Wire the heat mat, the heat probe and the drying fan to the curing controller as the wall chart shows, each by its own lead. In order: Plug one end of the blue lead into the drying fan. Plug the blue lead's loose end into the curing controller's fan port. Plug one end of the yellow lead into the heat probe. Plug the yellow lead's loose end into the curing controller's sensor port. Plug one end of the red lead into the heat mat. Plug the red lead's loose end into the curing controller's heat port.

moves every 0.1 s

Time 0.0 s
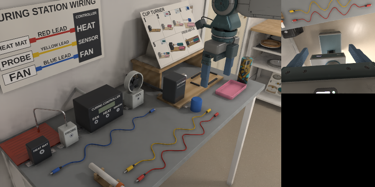C531 R561593428500600501575500567110e621536364

hold
B505500501
B517500505
B533500510
B547501514
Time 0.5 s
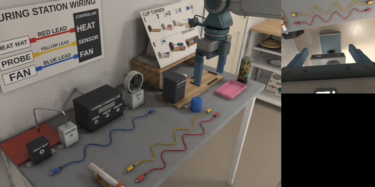C531 R554593433499600501574500568110e617536368

B556501516
B559501517
B555501515
B544501513
B529500508
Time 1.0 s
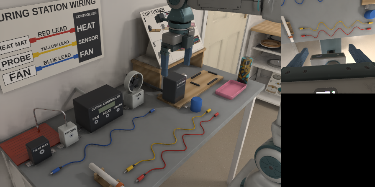C531 R531593448500600500570500572110e597536387

hold
hold
hold
hold
hold
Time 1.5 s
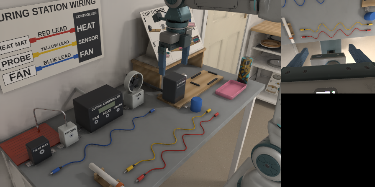C531 R530593448500600501570500572110e595536389

hold
R500500500
R499504505500503500500
R498508510501506501492
R497514518501510501500
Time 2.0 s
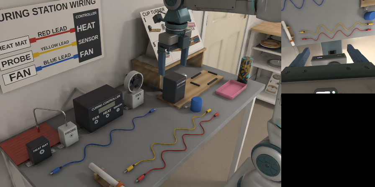C531 R530595450499600501572500569102e595537390

R495518523502513501492
R494523528502517502500
R493526531503519502493
R494528532503519502500
R493528532503519501492
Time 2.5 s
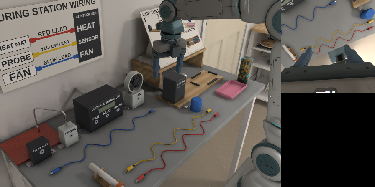C531 R527606464497600505589500546087e589538398

R493528531503519501500
R493528530504520501493
R494529530504520501500
R494529529504519501493
R494529528504519501500
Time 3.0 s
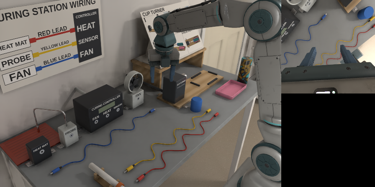C531 R523622481499599512600500510065e581541409

R493530527504519501492
R493530526503519500500
R493531526503519500493
R494531525504520499500
R494532523504520499492
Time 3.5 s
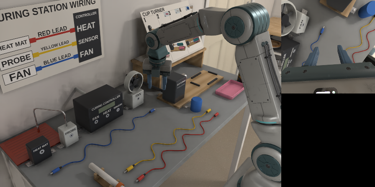C531 R520636493504599516598500479050e570548420

R494533521504519499500
R495535520503519499493
R495535518503519499500
R495536516503519499494
R495535513503518498500
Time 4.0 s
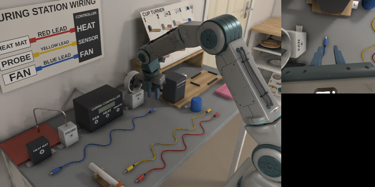C531 R518654503512598519585500447029e558558429

R495532510503516498500
R496524506502512499500
R498515503502507500500
R500507501501504500500
R500504500500502500503
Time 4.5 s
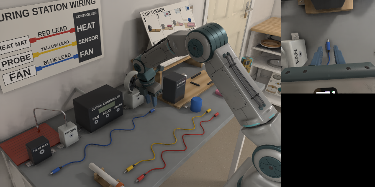C531 R516665506517597519573500432029e550565432

hold
R500500500500500500494
hold
hold
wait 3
R501507500
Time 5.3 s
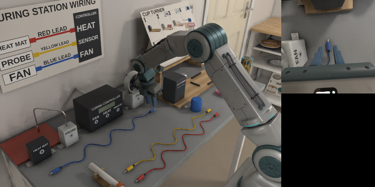C531 R516665506517597519573500432026e550565432

R501514500
R502520501
R501521501
R501518500
R500513500
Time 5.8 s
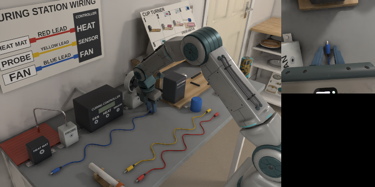C531 R516674506518597519573500432026e547569434

R500506500
R500502500
hold
R500500500500500500474
hold
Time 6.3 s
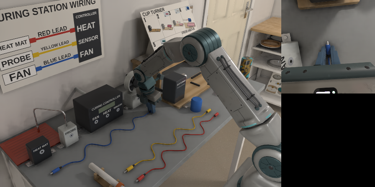C531 R516675506518597519573500432012e547569435

hold
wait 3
R500499500500497500500
R500497500500494500500
R500495500500489500500
R499493500500485500500
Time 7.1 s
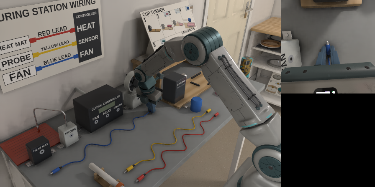C531 R516674506516597520578500438011e548568435

R499492500500483500500
R499491500500482500500
R500491501500481500500
R499491501500481500500e516491503
R498491501500481501500e516491503
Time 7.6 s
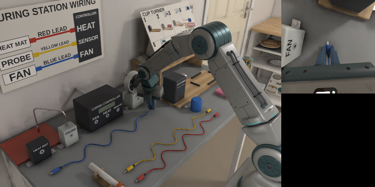C531 R516671506510597524593500462011e554564434

R499491500500481501500e515492502
R499491500500481500500
R499492500500481500500
R498492500500481500500
R499492501500480500500
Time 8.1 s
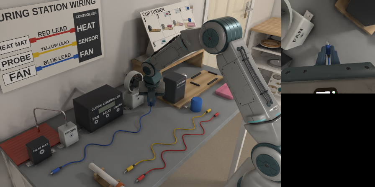C531 R515666506500597526600500498011e561560435

R498491500499480500500
R498492500499480500500
R497493500500480501500
R496494500500480501500
R495497500500480500500
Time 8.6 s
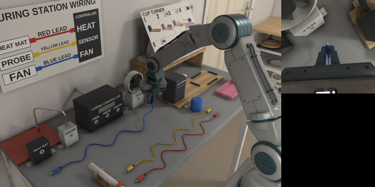C531 R514663506492597525595500530011e568558437

R494501501500479500500
R494506500500479500500
R495507501500480501500
R496507502500481501500
R495507503500483500500
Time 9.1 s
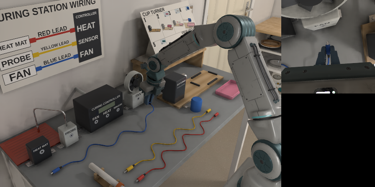C531 R511664507483597520577500564011e573560443

R493505505500488500500
R491504507500493500500
R491501508
R492500507500499500500
R495500504
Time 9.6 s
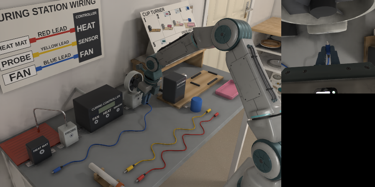C531 R507666510481597518568500573011e572564447

hold
hold
hold
R498500503
R496499506499499500500
R495500508499499499500
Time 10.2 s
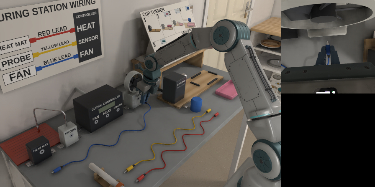C531 R506666512481597517568500573011e572566449

R496500507
R496499504
R497499503
R497500503
R497501503
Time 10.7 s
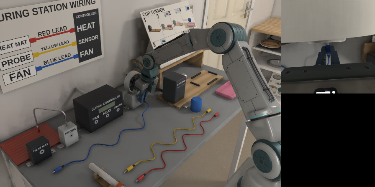C531 R504666514482597517568500574011e570568450

R496500504
R494500505
R493501507
R492501507
hold
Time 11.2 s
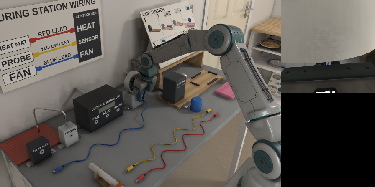C531 R503666516482597516568500574011e569570451

hold
R499501501
R502501499
hold
R502500498
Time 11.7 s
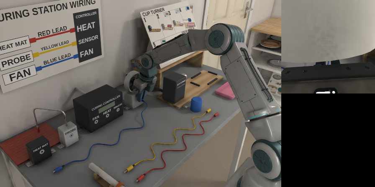C531 R503666516481597517568500574011e569569451

hold
hold
R502500498499500500521
hold
hold
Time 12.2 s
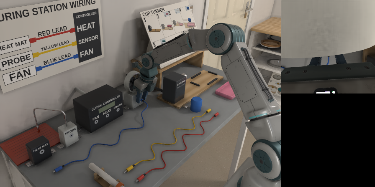C531 R503666515481597517568501574032e570569451

R500500500
R499496500
R499489500
R495480493501497500500
R488475482501492500500
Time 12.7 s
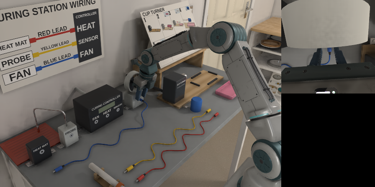C531 R502661514481597517566500575032e570567449

R479476468500486500503e502488489
R472483458500482500500e500490489
R469489453500481500496
R469493450500480500500
R469495449500480500500
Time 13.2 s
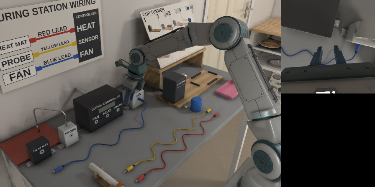C531 R488654491477597510539500592031e569562443

R470497449499480500500
R469497448499480500500
R470498448500480500500
R470499449500480500503
R470499448500480501500
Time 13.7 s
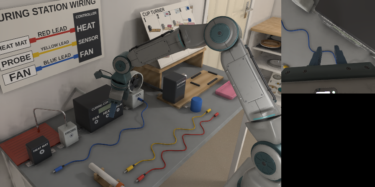C531 R472653465475597501505500600034e563561438

R470501449499480501495
R469501449500480500500e482509497
R469502450500480500500
R468503451500480500500
R468505452499480501500
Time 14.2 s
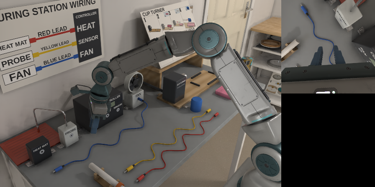C531 R456654440476597493470500595028e553566436

R467507454499480500500
R467510457500480500503
R466512459500480501500
R466515463500481501495
R466518470500482501500
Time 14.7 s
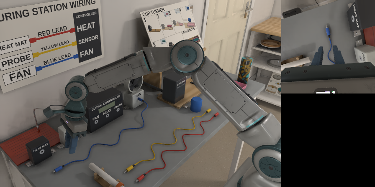C531 R439660420480597484439500579026e537578432

R471518478500485500500
R480515487500490500500
R489509495500494501500
R495504498
hold
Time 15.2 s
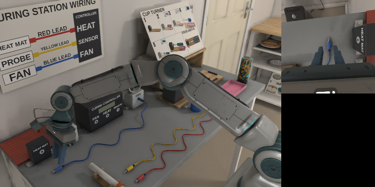C531 R431665415482597482429500570026e527588429

R500500500500500500500
hold
R500500500
hold
R500501500
R499506500
R498513499
R498519499
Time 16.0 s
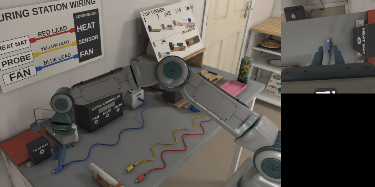C531 R431667415482597482429500570026e526590429

R498522499
R500519500
R500514500
hold
R500502500
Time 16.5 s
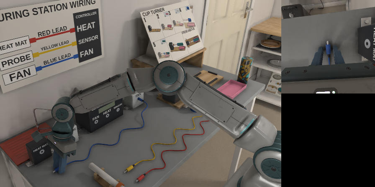C531 R430676414482597482429500570026e524593430

hold
R500500500500501500474
hold
hold
hold
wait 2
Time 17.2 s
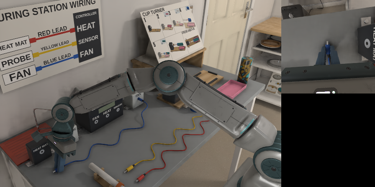C531 R430676414482597482429500571011e524593429

R501497501500502500500
R502493503500505500500
R505487507500510500500
R507483510500514500500
R509483512500517500500e513481503
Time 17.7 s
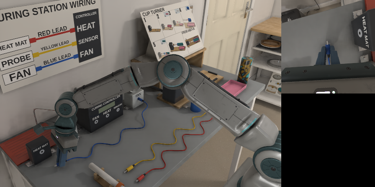C531 R432670417479597485441500581011e527588429

R511484514500518500500
R512486516500518499500
R514487517500518499500
R515490517500519500500
R516492520500519500500
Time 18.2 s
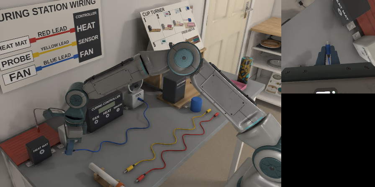C531 R439664425475597492471500596011e535578430

R516493521500519500500
R517495521500519500500
R519497522500520499500
R519498523500520499500
R519499523500520500500
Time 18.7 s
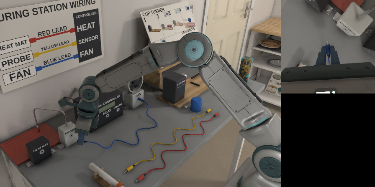C531 R447662435475597500501500600011e541570428

R520499523500520500500
R521500524501520500500
R520501524501520499500
R519501523500520499500
R520501523500520500500
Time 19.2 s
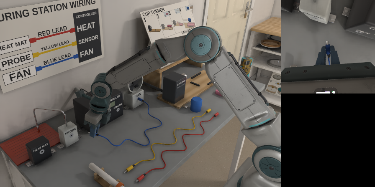C531 R458662448477597510539500592011e546564426

R520502524500520500500
R519504523500519500500
R515506522500518500500
R511509520500516500500
R504508517500511499500
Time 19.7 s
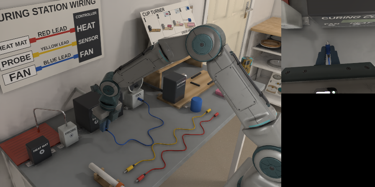C531 R466665459480597517566500576011e548562424

R496505515501506499500
R492502511
R493501507500501501500
R496499504
hold
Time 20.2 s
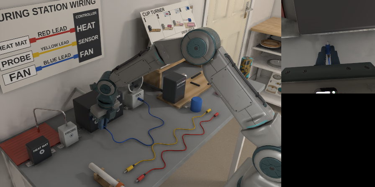C531 R463666464481597517568500573011e545565426

hold
hold
R498499503
R495499506
R494499507
R495499506500500499500
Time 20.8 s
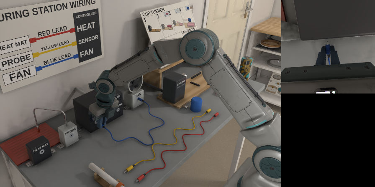C531 R461666465481597517568500573011e544567427

R496499505
R496499504500500500500
R497500503
R497500503
R496500504
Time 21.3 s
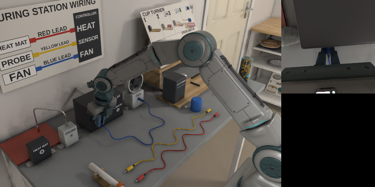C531 R460666467481597517568500573011e543568428

R495500505
R493500506
R492500507
hold
hold
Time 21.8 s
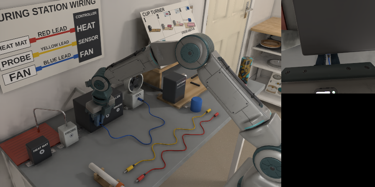C531 R458666469483597517568500573011e541570429

R499500501
R502500498
hold
hold
hold
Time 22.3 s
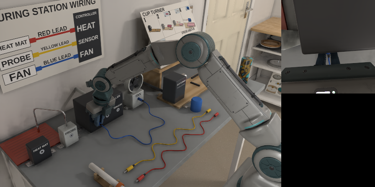C531 R458666469481597518568500573011e542569429

R502500498500500499521
hold
hold
hold
R500496501e503499504
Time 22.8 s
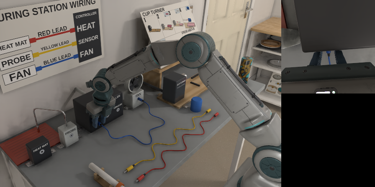C531 R459666468482597518568500573032e542569428

R500489500
R502481497500497500500
R506475491500491500500
R510475485499486500503
R513481480499482501500
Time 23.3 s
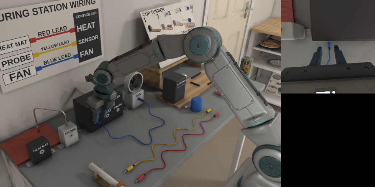C531 R461656465480597515560500580033e548564428

R516489477500480500500
R517494475500480500496
R517495474500480500495
R517497473499480500500
R518497473500480500500
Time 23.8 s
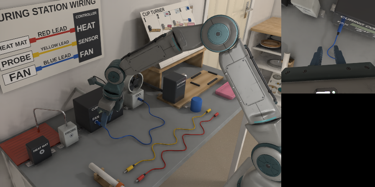C531 R469653452475597508529500596030e559556427

R518499473500480500500
R519499472500480500500
R518499472499480500503
R518500473499480500500
R518502474499480500495
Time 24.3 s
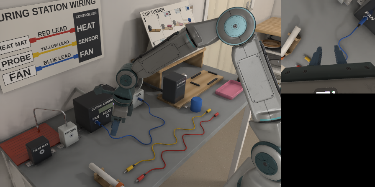C531 R477652440474597500497500600033e567551425

R518504474500480500500
R517504474500480500500
R516506475500480500500
R516508477499480500500
R515511478499480500500
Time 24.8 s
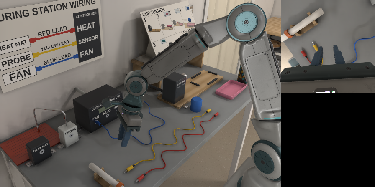C531 R487655426476597490460500592028e573549426

R514513479500480500503
R513515481500481500500
R512516484500482500496
R509515488500485500500
R505512492500490500500
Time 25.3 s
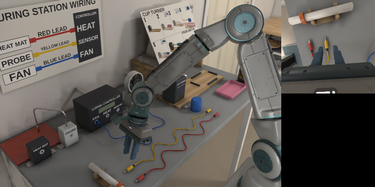C531 R493663417481597483433499574027e573552430

R502507495500494500500
R501504498
hold
hold
hold
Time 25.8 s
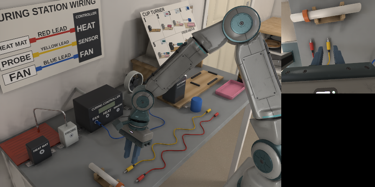C531 R493665415481597482429499570027e572553432

R500507500
R499514499e493509508
R499521499e488511510
R499523499e486511508
R500520499e487508505
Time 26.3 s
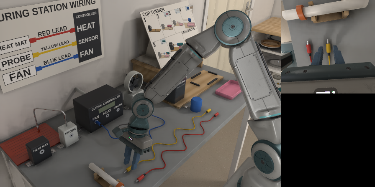C531 R493674415482597482429500570027e568556435

R500514500500500500500e492506503
R500506500e496503501
Re498501500
hold
R500500500500500500473
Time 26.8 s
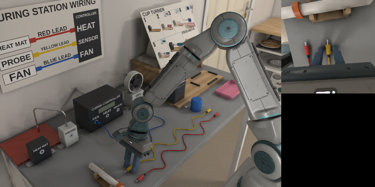C531 R493676415482597482429500571027e566558436

hold
hold
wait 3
R498499502500502500500
R495496504500505500500
R490493508500510500500
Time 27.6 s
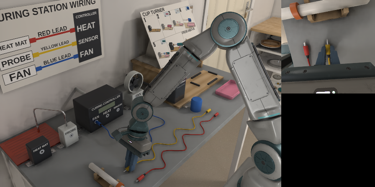C531 R492675416481597482431500573011e566558435

R487490510500515500500
R484489512500517500500
R483488513500518500500
R482489513500518500500
R482489513500519500500
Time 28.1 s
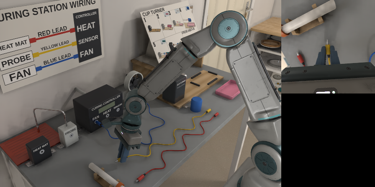C531 R484670422477597488455500589011e564555430

R482490512500519500500
R481490512500519500500
R481491512501519500500
R480491512501519500500
R480492511500519500500
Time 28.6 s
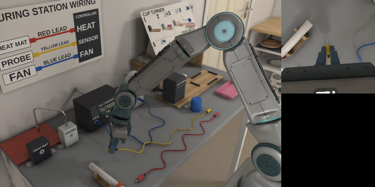C531 R475665428474597497487500599011e559554424

R479493511500520500500
R478495510500520500500
R477495509501520500500
R476497509500520500500
R475498509500520500500
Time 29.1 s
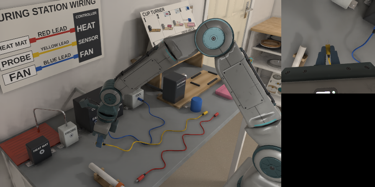C531 R463662433475597505521500598011e550557419

R475500508500520500500
R475501507501520500500
R476502506501520500500
R476503506501520500500
R480507504500519500500
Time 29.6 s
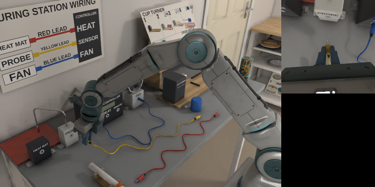C531 R451663436478597514554500584011e539564413

R484510503500516500500
R486509505500511500500
R487505508500506501500
R490503509
R493500507500501500500
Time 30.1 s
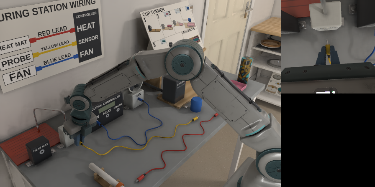C531 R444666440481597517568500573011e532570412

R496500503
hold
R500500500
hold
hold
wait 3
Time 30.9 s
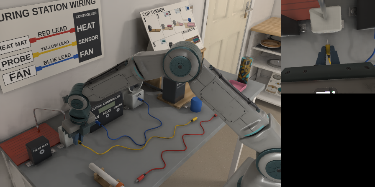C531 R443666440481597517568500573011e531572413

R498499503
R496498506
R495499507
R495499506
R495499505500501500500
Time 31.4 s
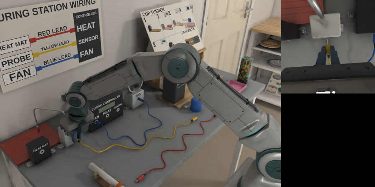C531 R441666443481597517568500573011e530573414

R496499504
R497500503
R497500503
R497500504
R495500504
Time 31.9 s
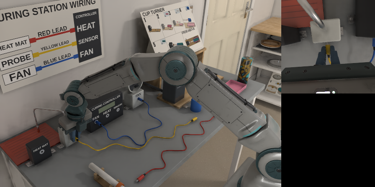C531 R439666444482597517569500573011e528575415

R494500505
R493500506
R494500506
R493500507
R493500506
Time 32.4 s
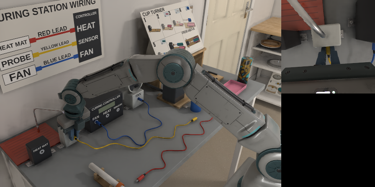C531 R437666446483597517569500573011e527578416

R496500504
R499500501
R502500498
hold
hold
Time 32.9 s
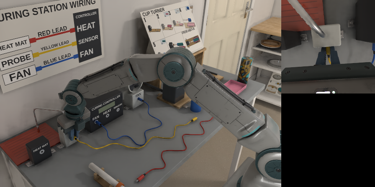C531 R437666446481597518569500573011e528577415

hold
R502500499499500499521
hold
hold
R501500499500500500500
R500496500
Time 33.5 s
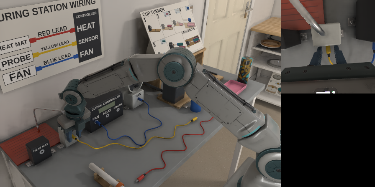C531 R438666446482597517569500573032e528577415

R500489500
R507481503500503500500
R520476508500508500500
R535476513500514500500
R546482517500517500500
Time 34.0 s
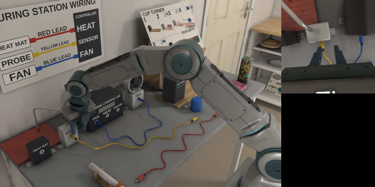C531 R445657448483597519576500566032e534569414

R551489518500519500500e530471497
R553493519500520499500e529474497
R554495520500521499503e527477496
R554496519500520499500e526479495
R554497519500520500494
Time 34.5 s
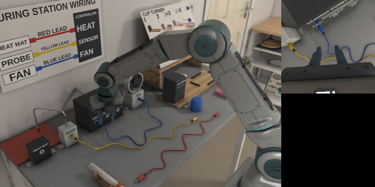C531 R471653458491597523593500536035e548556412

R554498519500520500500
R554498519500520499500
R555499520500520499500
R555499520500520499500
R555500519500520499500
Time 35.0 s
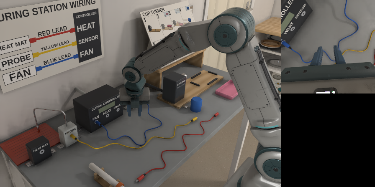C531 R496653466498597525600501505029e560548410

R554501519500520499500
R554502519500520500503
R554502519501520500500
R554503518501520499496
R552505518500520499495
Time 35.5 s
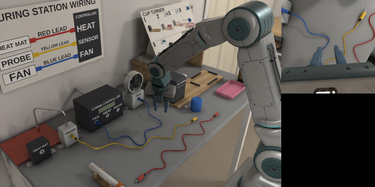C531 R527653477508597525594501467031e568545409

R552508518500520499500
R552510518500520500500
R551511518500520500500
R547514517500520500500
R542517515500518499500
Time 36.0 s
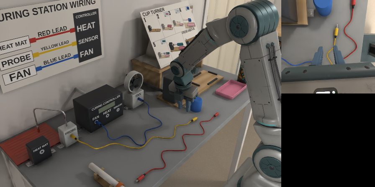C531 R552659486516597520577500436027e572545414

R534517511500515499503
R523514508500510500500
R512509504500506500496
R505504502
R502501500
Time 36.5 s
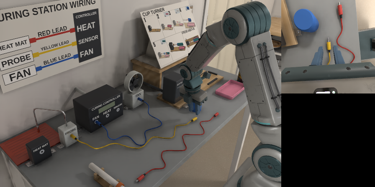C531 R563665489519597517565500424026e570547419

hold
hold
hold
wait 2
R500507500
R501514500
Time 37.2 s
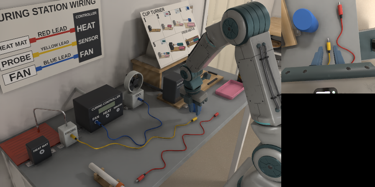C531 R563667489519597517566500424026e570547419

R501521500
R501522499
R501519499
R501513500
R500506500
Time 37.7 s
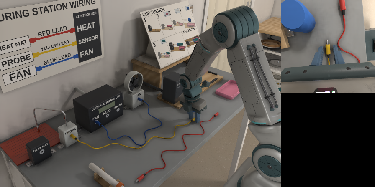C531 R564675489520597517566500424026e566551424

hold
hold
R500500500500500500474
hold
hold
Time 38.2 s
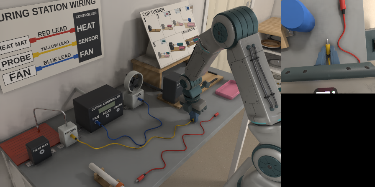C531 R564676489520597517566500424011e565551424

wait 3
R498497500500497500500
R495493500500494500500
R489487500500490500500
R484483499500486500500
R480483498500483500500
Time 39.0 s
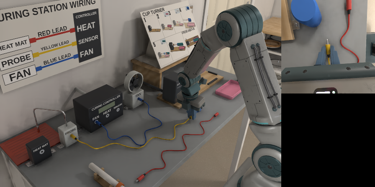C531 R561672489518597519573500432011e568549421

R478484498500482500500
R475487498500482500500
R474488498500482501500
R472491497500481501500
R472492497500480500500
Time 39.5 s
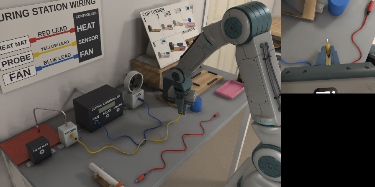C531 R547664487510597524592500461011e570547417

R470494497500480500500
R469495497500481500500
R468497497500481501500
R467498496500480501500
R467499496500480500500
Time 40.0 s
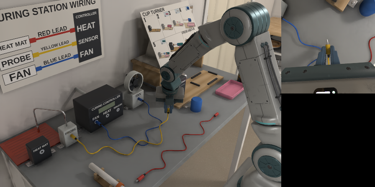C531 R531662486501597526600500495011e569547418

R466499496500480500500
R465500496500480500500
R465500496500480501500
R466500496500480501500
R466501496499480500500
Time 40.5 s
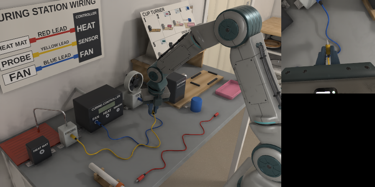C531 R514662484492597525596500529011e566550421

R465501497500480500500e495509514
R465502497500480500500
R466503497500480501500
R467504496500480501500
R469507497500482501500
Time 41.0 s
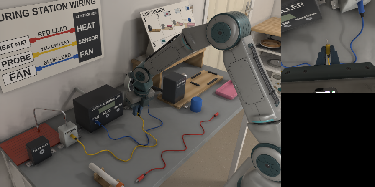C531 R496663482484597521579500561011e562555428

R472509500500484500500
R478508504500489500500
R483504508500494500500
R488501508
R491500507
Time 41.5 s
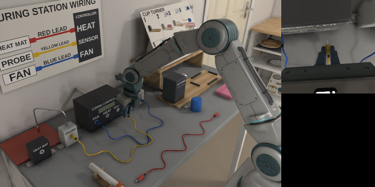C531 R486666485481597518568500573011e558561434

hold
hold
hold
hold
hold
R498499503
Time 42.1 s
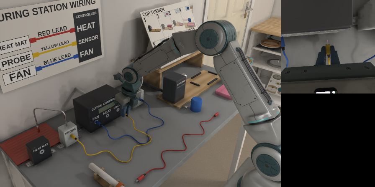C531 R485666485481597518568500573011e557562434

R496499506499500500500
R495499507
R496500506499500499500
R497499504
R497500503
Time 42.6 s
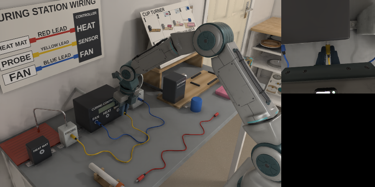C531 R483666488482597516568500573011e556564437

R497500503
R497500503
R496500504
R495500505
R494500506
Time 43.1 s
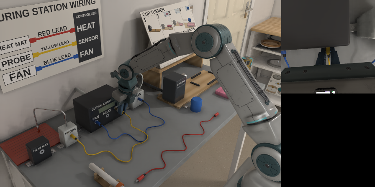C531 R481666490482597516568500573011e555566437

R494500506
R493501506
R492501507
hold
hold
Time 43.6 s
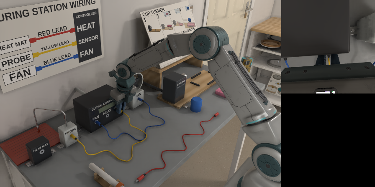C531 R480666491483597516568500573011e553568439

R499501501
R501500499
R502500498
hold
hold
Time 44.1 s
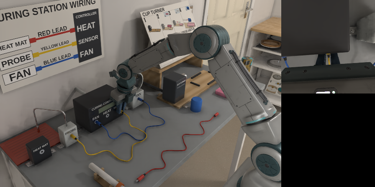C531 R480666491482597517568500573011e554566438

R502500498500499500521
hold
hold
hold
R500499500
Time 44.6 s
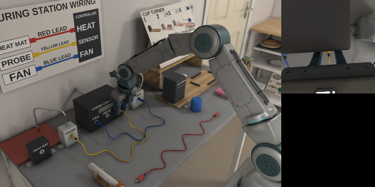C531 R480666491482597517568500574032e554566438

R500493500
R500485499
R503477490500494500500
R506474480500488500503
R509478469500483500503
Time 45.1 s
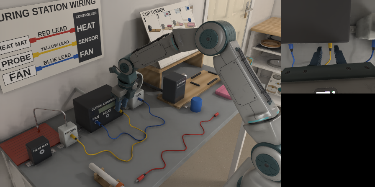C531 R481659488481597516564500577032e558561435

R510485464500481500496
R510492460500480500500
R511494459500480500500
R511496458499480500500
R511497459499479500500
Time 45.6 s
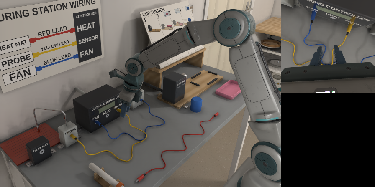C531 R486653467476597508532500595031e568552428

R511498459499479500500
R512498458500480500503
R512499457500480500500
R512500457500480500497
R512501458499479500500
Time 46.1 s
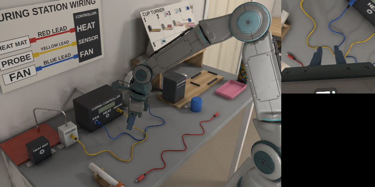C531 R492653446475597500496499600028e575547422

R511501459499479500500
R511503459499480500500
R511505460500480500500
R511506461500480500500e507498498
R511508462500479500503e505499501
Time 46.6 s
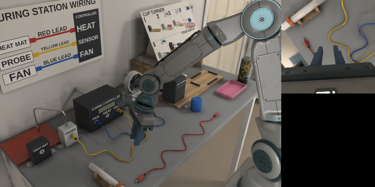C531 R498654425477597491461499592028e580544418

R511511464499480500500e501501503
R510513465499480500496
R509516468499481500500
R508518473499483500500
R505516481500487500500
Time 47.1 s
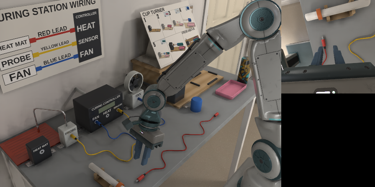C531 R502662408481597483433500574027e578546420

R503511488500492500500
R502506494500496500500
R501503498500498500500
hold
hold
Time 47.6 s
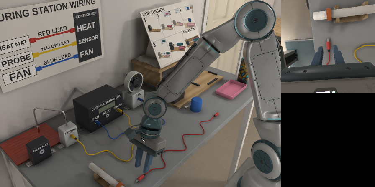C531 R503665405483597481427500568027e576547422

R500506500
R499514499
R499521498
R499523498
R500519499
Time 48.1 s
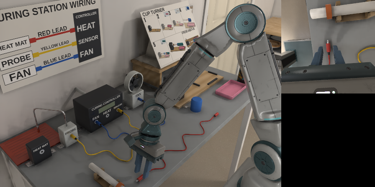C531 R503672404483597481427500568027e570550424

R500514500
R500507500
hold
R500500500500500500473
hold
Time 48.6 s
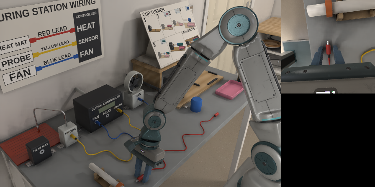C531 R503676404483597481427500568027e568551425

hold
hold
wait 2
R497496502500503500500
R492491505500506500500
R484483509500511500500
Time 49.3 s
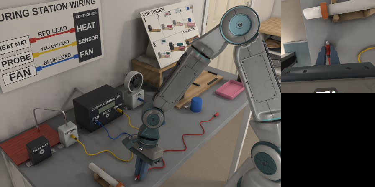C531 R501674406482597482430500572011e568551425

R478477512500515500500
R474474513500517500500
R472474513500518500500
R470475513500519500500
R469477512500519500500
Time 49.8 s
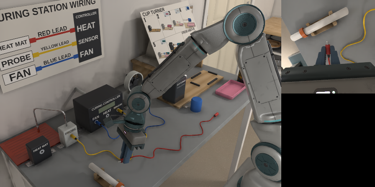C531 R487661412477597489456500590011e568548419

R467479510500519500500
R465481509500519500500
R464483508500520500500
R463486507501520500500
R460489505501520501500
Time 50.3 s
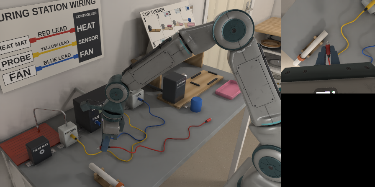C531 R469652416475597497489500599011e560550414

R458492503501520501500
R456495502500520500500
R454498500500520500500
R453501499500520500500
R455503498501520500500
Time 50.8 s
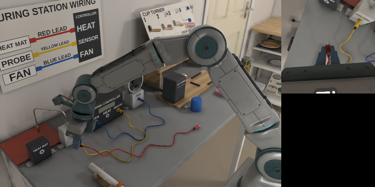C531 R446650417476597506524500597011e543559410

R457506499501521501500
R459509498501521501500
R463514497500520500500
R468520497500520500500
R477529497500519501500
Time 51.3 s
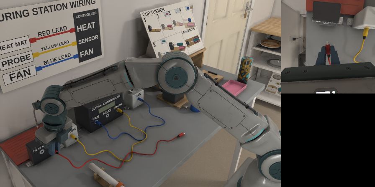C531 R429656416479597514554500584011e525575403

R484532497501517501500
R487525502500511500500
R487514507500506500500
R490505510
R493501507
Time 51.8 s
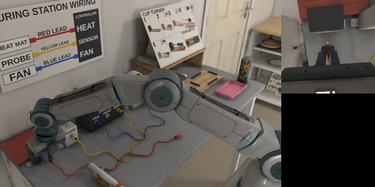C531 R421666418481597517568500573011e517587400

R496499504
hold
hold
hold
hold
R498499503
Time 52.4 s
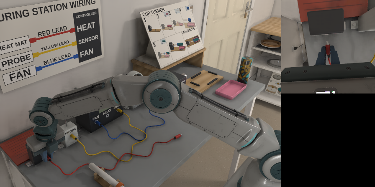C531 R420666418481597517568500573011e516588400

R496498506499501499500
R495499507
R495499506
R496500504
R496499504
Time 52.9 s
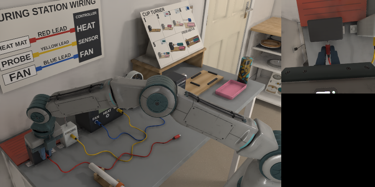C531 R418666421482597517569500573011e514592402

R497500503
R497500503
R496500504
R494500506
R493500507
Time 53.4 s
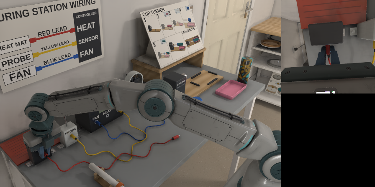C531 R417665422483597516568500573011e513596402

R493501507
R493501506
R496501504
R499501502
R502501499
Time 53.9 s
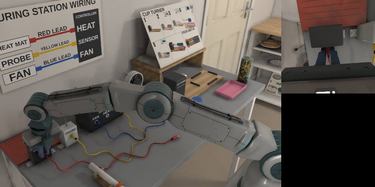C531 R416665423482597516568500573011e512598403

hold
R502500499
R502500499
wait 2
R502500499500500499521
hold
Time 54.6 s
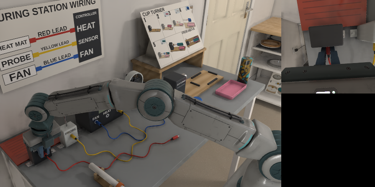C531 R416666423482597517568500573011e513596402

hold
hold
R500496500
R500490500
R507482502500503500500
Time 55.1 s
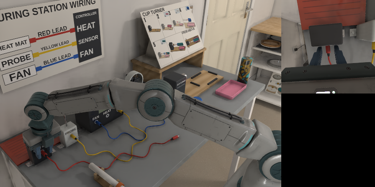C531 R416665423482597517568500573032e513596402

R518476505500508501500
R531476509500513501500
R541482512500517500500
R545489514500519499500
R547492515500520499500e528462501
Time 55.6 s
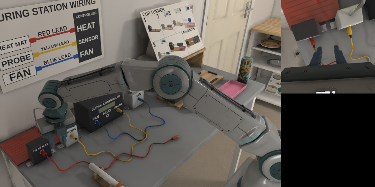C531 R432655427486597521583500556032e524576402

R548494514500520500503e528466500
R549496514500520500500e527469498
R549497514500520499495e526473496
R549497514500520499500e525476496
R549498514500520499500e525478496
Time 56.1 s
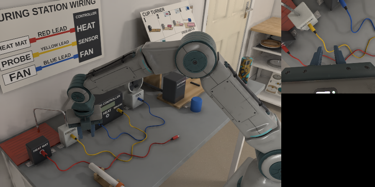C531 R456653434494597524597500523030e538561401

R549499514500520499500
R549499514501520499500
R549500514501520500500
R549499514500519500500
R549500514500519499503
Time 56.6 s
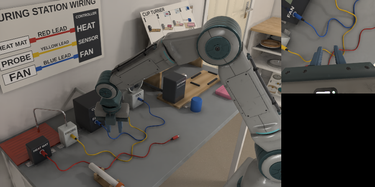C531 R481653441502597525599501489030e550551399

R548501514500520499500
R548503513500520499495
R548503514500520500500
R548504514500520500500
R546505513500520499500
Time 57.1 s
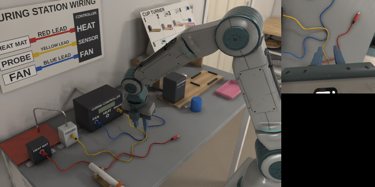C531 R506654448510597523589501455028e560546398

R546507513500520499500
R545509513500519499500
R545512513500519499500
R542514512500519500503
R537516510501518500500
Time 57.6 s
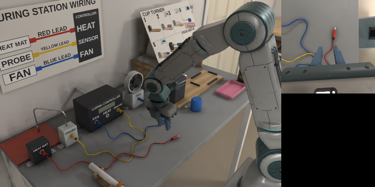C531 R528659454518597517569500428032e566544400

R530515508501515500495
R519513505500510499500
R510508503500506499500
R505504502
hold
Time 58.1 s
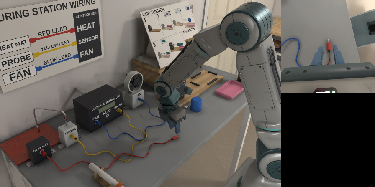C531 R537665457521597515556500417027e565545402

hold
hold
R500507500
R500514500
R501521499
R501522499
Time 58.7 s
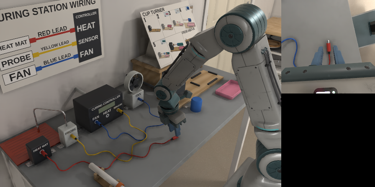C531 R538670457522596515556500417027e561546404

R501519499
R500514500
R500507500
hold
hold
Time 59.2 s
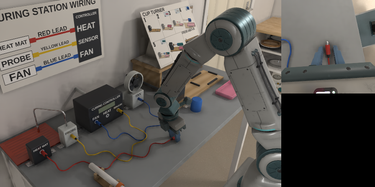C531 R538676457522596515557500417027e557549406

R500500500500500500473
hold
hold
hold
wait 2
R497498502500498500500
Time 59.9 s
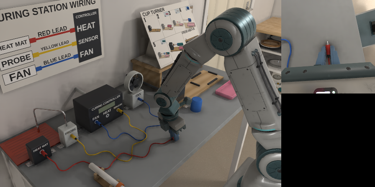C531 R538676457522596515557500418011e557549406

R494495504500495500500
R489490507500490500500
R486487509500486501500
R483485511499483501500
R482484512500482500500
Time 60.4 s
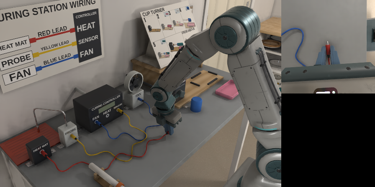C531 R531670461517597519573500432011e559548406

R481485512500482500500
R480485511500482500500
R480486511500482500500
R479487510500481500500
R478488509500481500500
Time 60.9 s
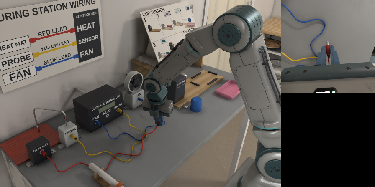C531 R521663466511597524591500459011e561547407

R478488509500481501500
R477489508500481501500
R477490508500481500500
R475492507500481500500
R474493506500481500500
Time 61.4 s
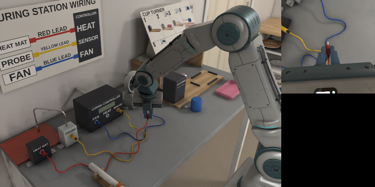C531 R509658470502597526600500491011e561548409

R473495505500481501500
R472496504500480501500
R471498503500480500500
R470500502500480500500
R470501502500480500500
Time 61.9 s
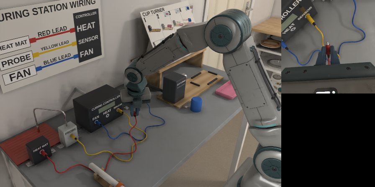C531 R495656472494597525597500526011e558551414

R471502501500480501500
R472503501500480501500
R473505500500480500500
R475508500500480500500
R478512499500481500500
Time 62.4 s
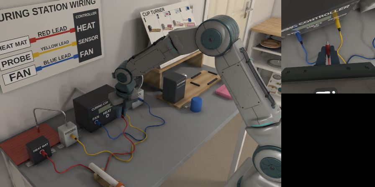C531 R481659472485597521582500558011e554556420

R484517499500482501500
R488519499500484501500
R490515502499489501500
R489508506500494500500
R490503508
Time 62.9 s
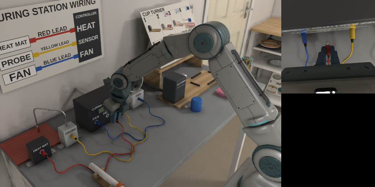C531 R475666473481597518569500573011e550561427

R492501507500499500500
hold
hold
hold
R498500503
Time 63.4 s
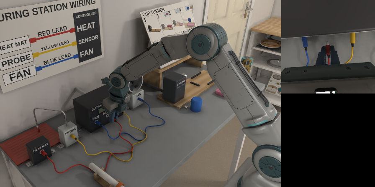C531 R473666475481597518568500573011e549563428

R496499506
R496499507
R496499506
R496500504
R496500503
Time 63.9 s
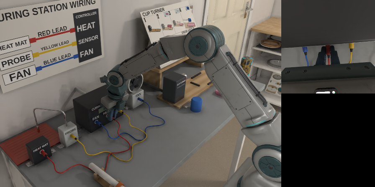C531 R471666478481597517568500573011e548565430

R497500503
R497500503
R496500504
R494500505
R493500506
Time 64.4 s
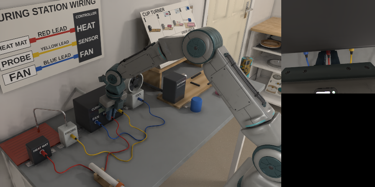C531 R470666479482597517568500573011e547566431

R492500507
hold
hold
R499500501
R501500499
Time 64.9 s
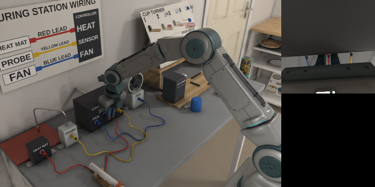C531 R469666480482597517568500573011e546567431

R502500498
hold
hold
R502500499500500499521
hold
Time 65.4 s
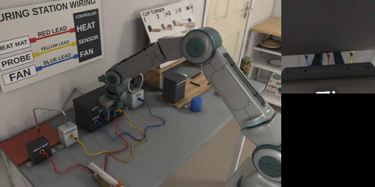C531 R469666480481597518568500573032e547567431

hold
hold
R500499500
R500494499
R501487499
R504476496500499500505e512489497
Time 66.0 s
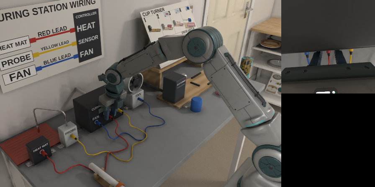C531 R469663479481597518568500573032e547565430

R508467493500500500507
R512461489
R516459485500500500510
R520460481
R523461479499500500508
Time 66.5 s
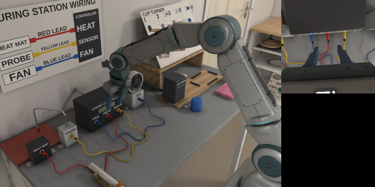C531 R476645473481596518568500573049e558555423

R523465479
R521469481500500500503
R516478486
R510485491
R504494496
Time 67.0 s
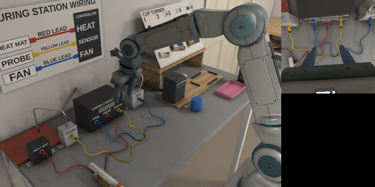C531 R485631465480596518568500573060e569546414

hold
R500500500
hold
hold
hold
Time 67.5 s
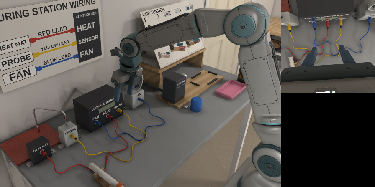C531 R485631464481597518568500573060e569546413

hold
hold
hold
hold
hold
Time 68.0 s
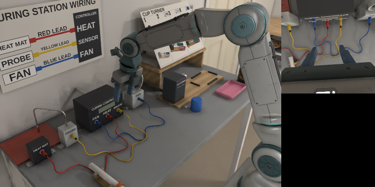C531 R485631465481597518568500573060e569546413

done
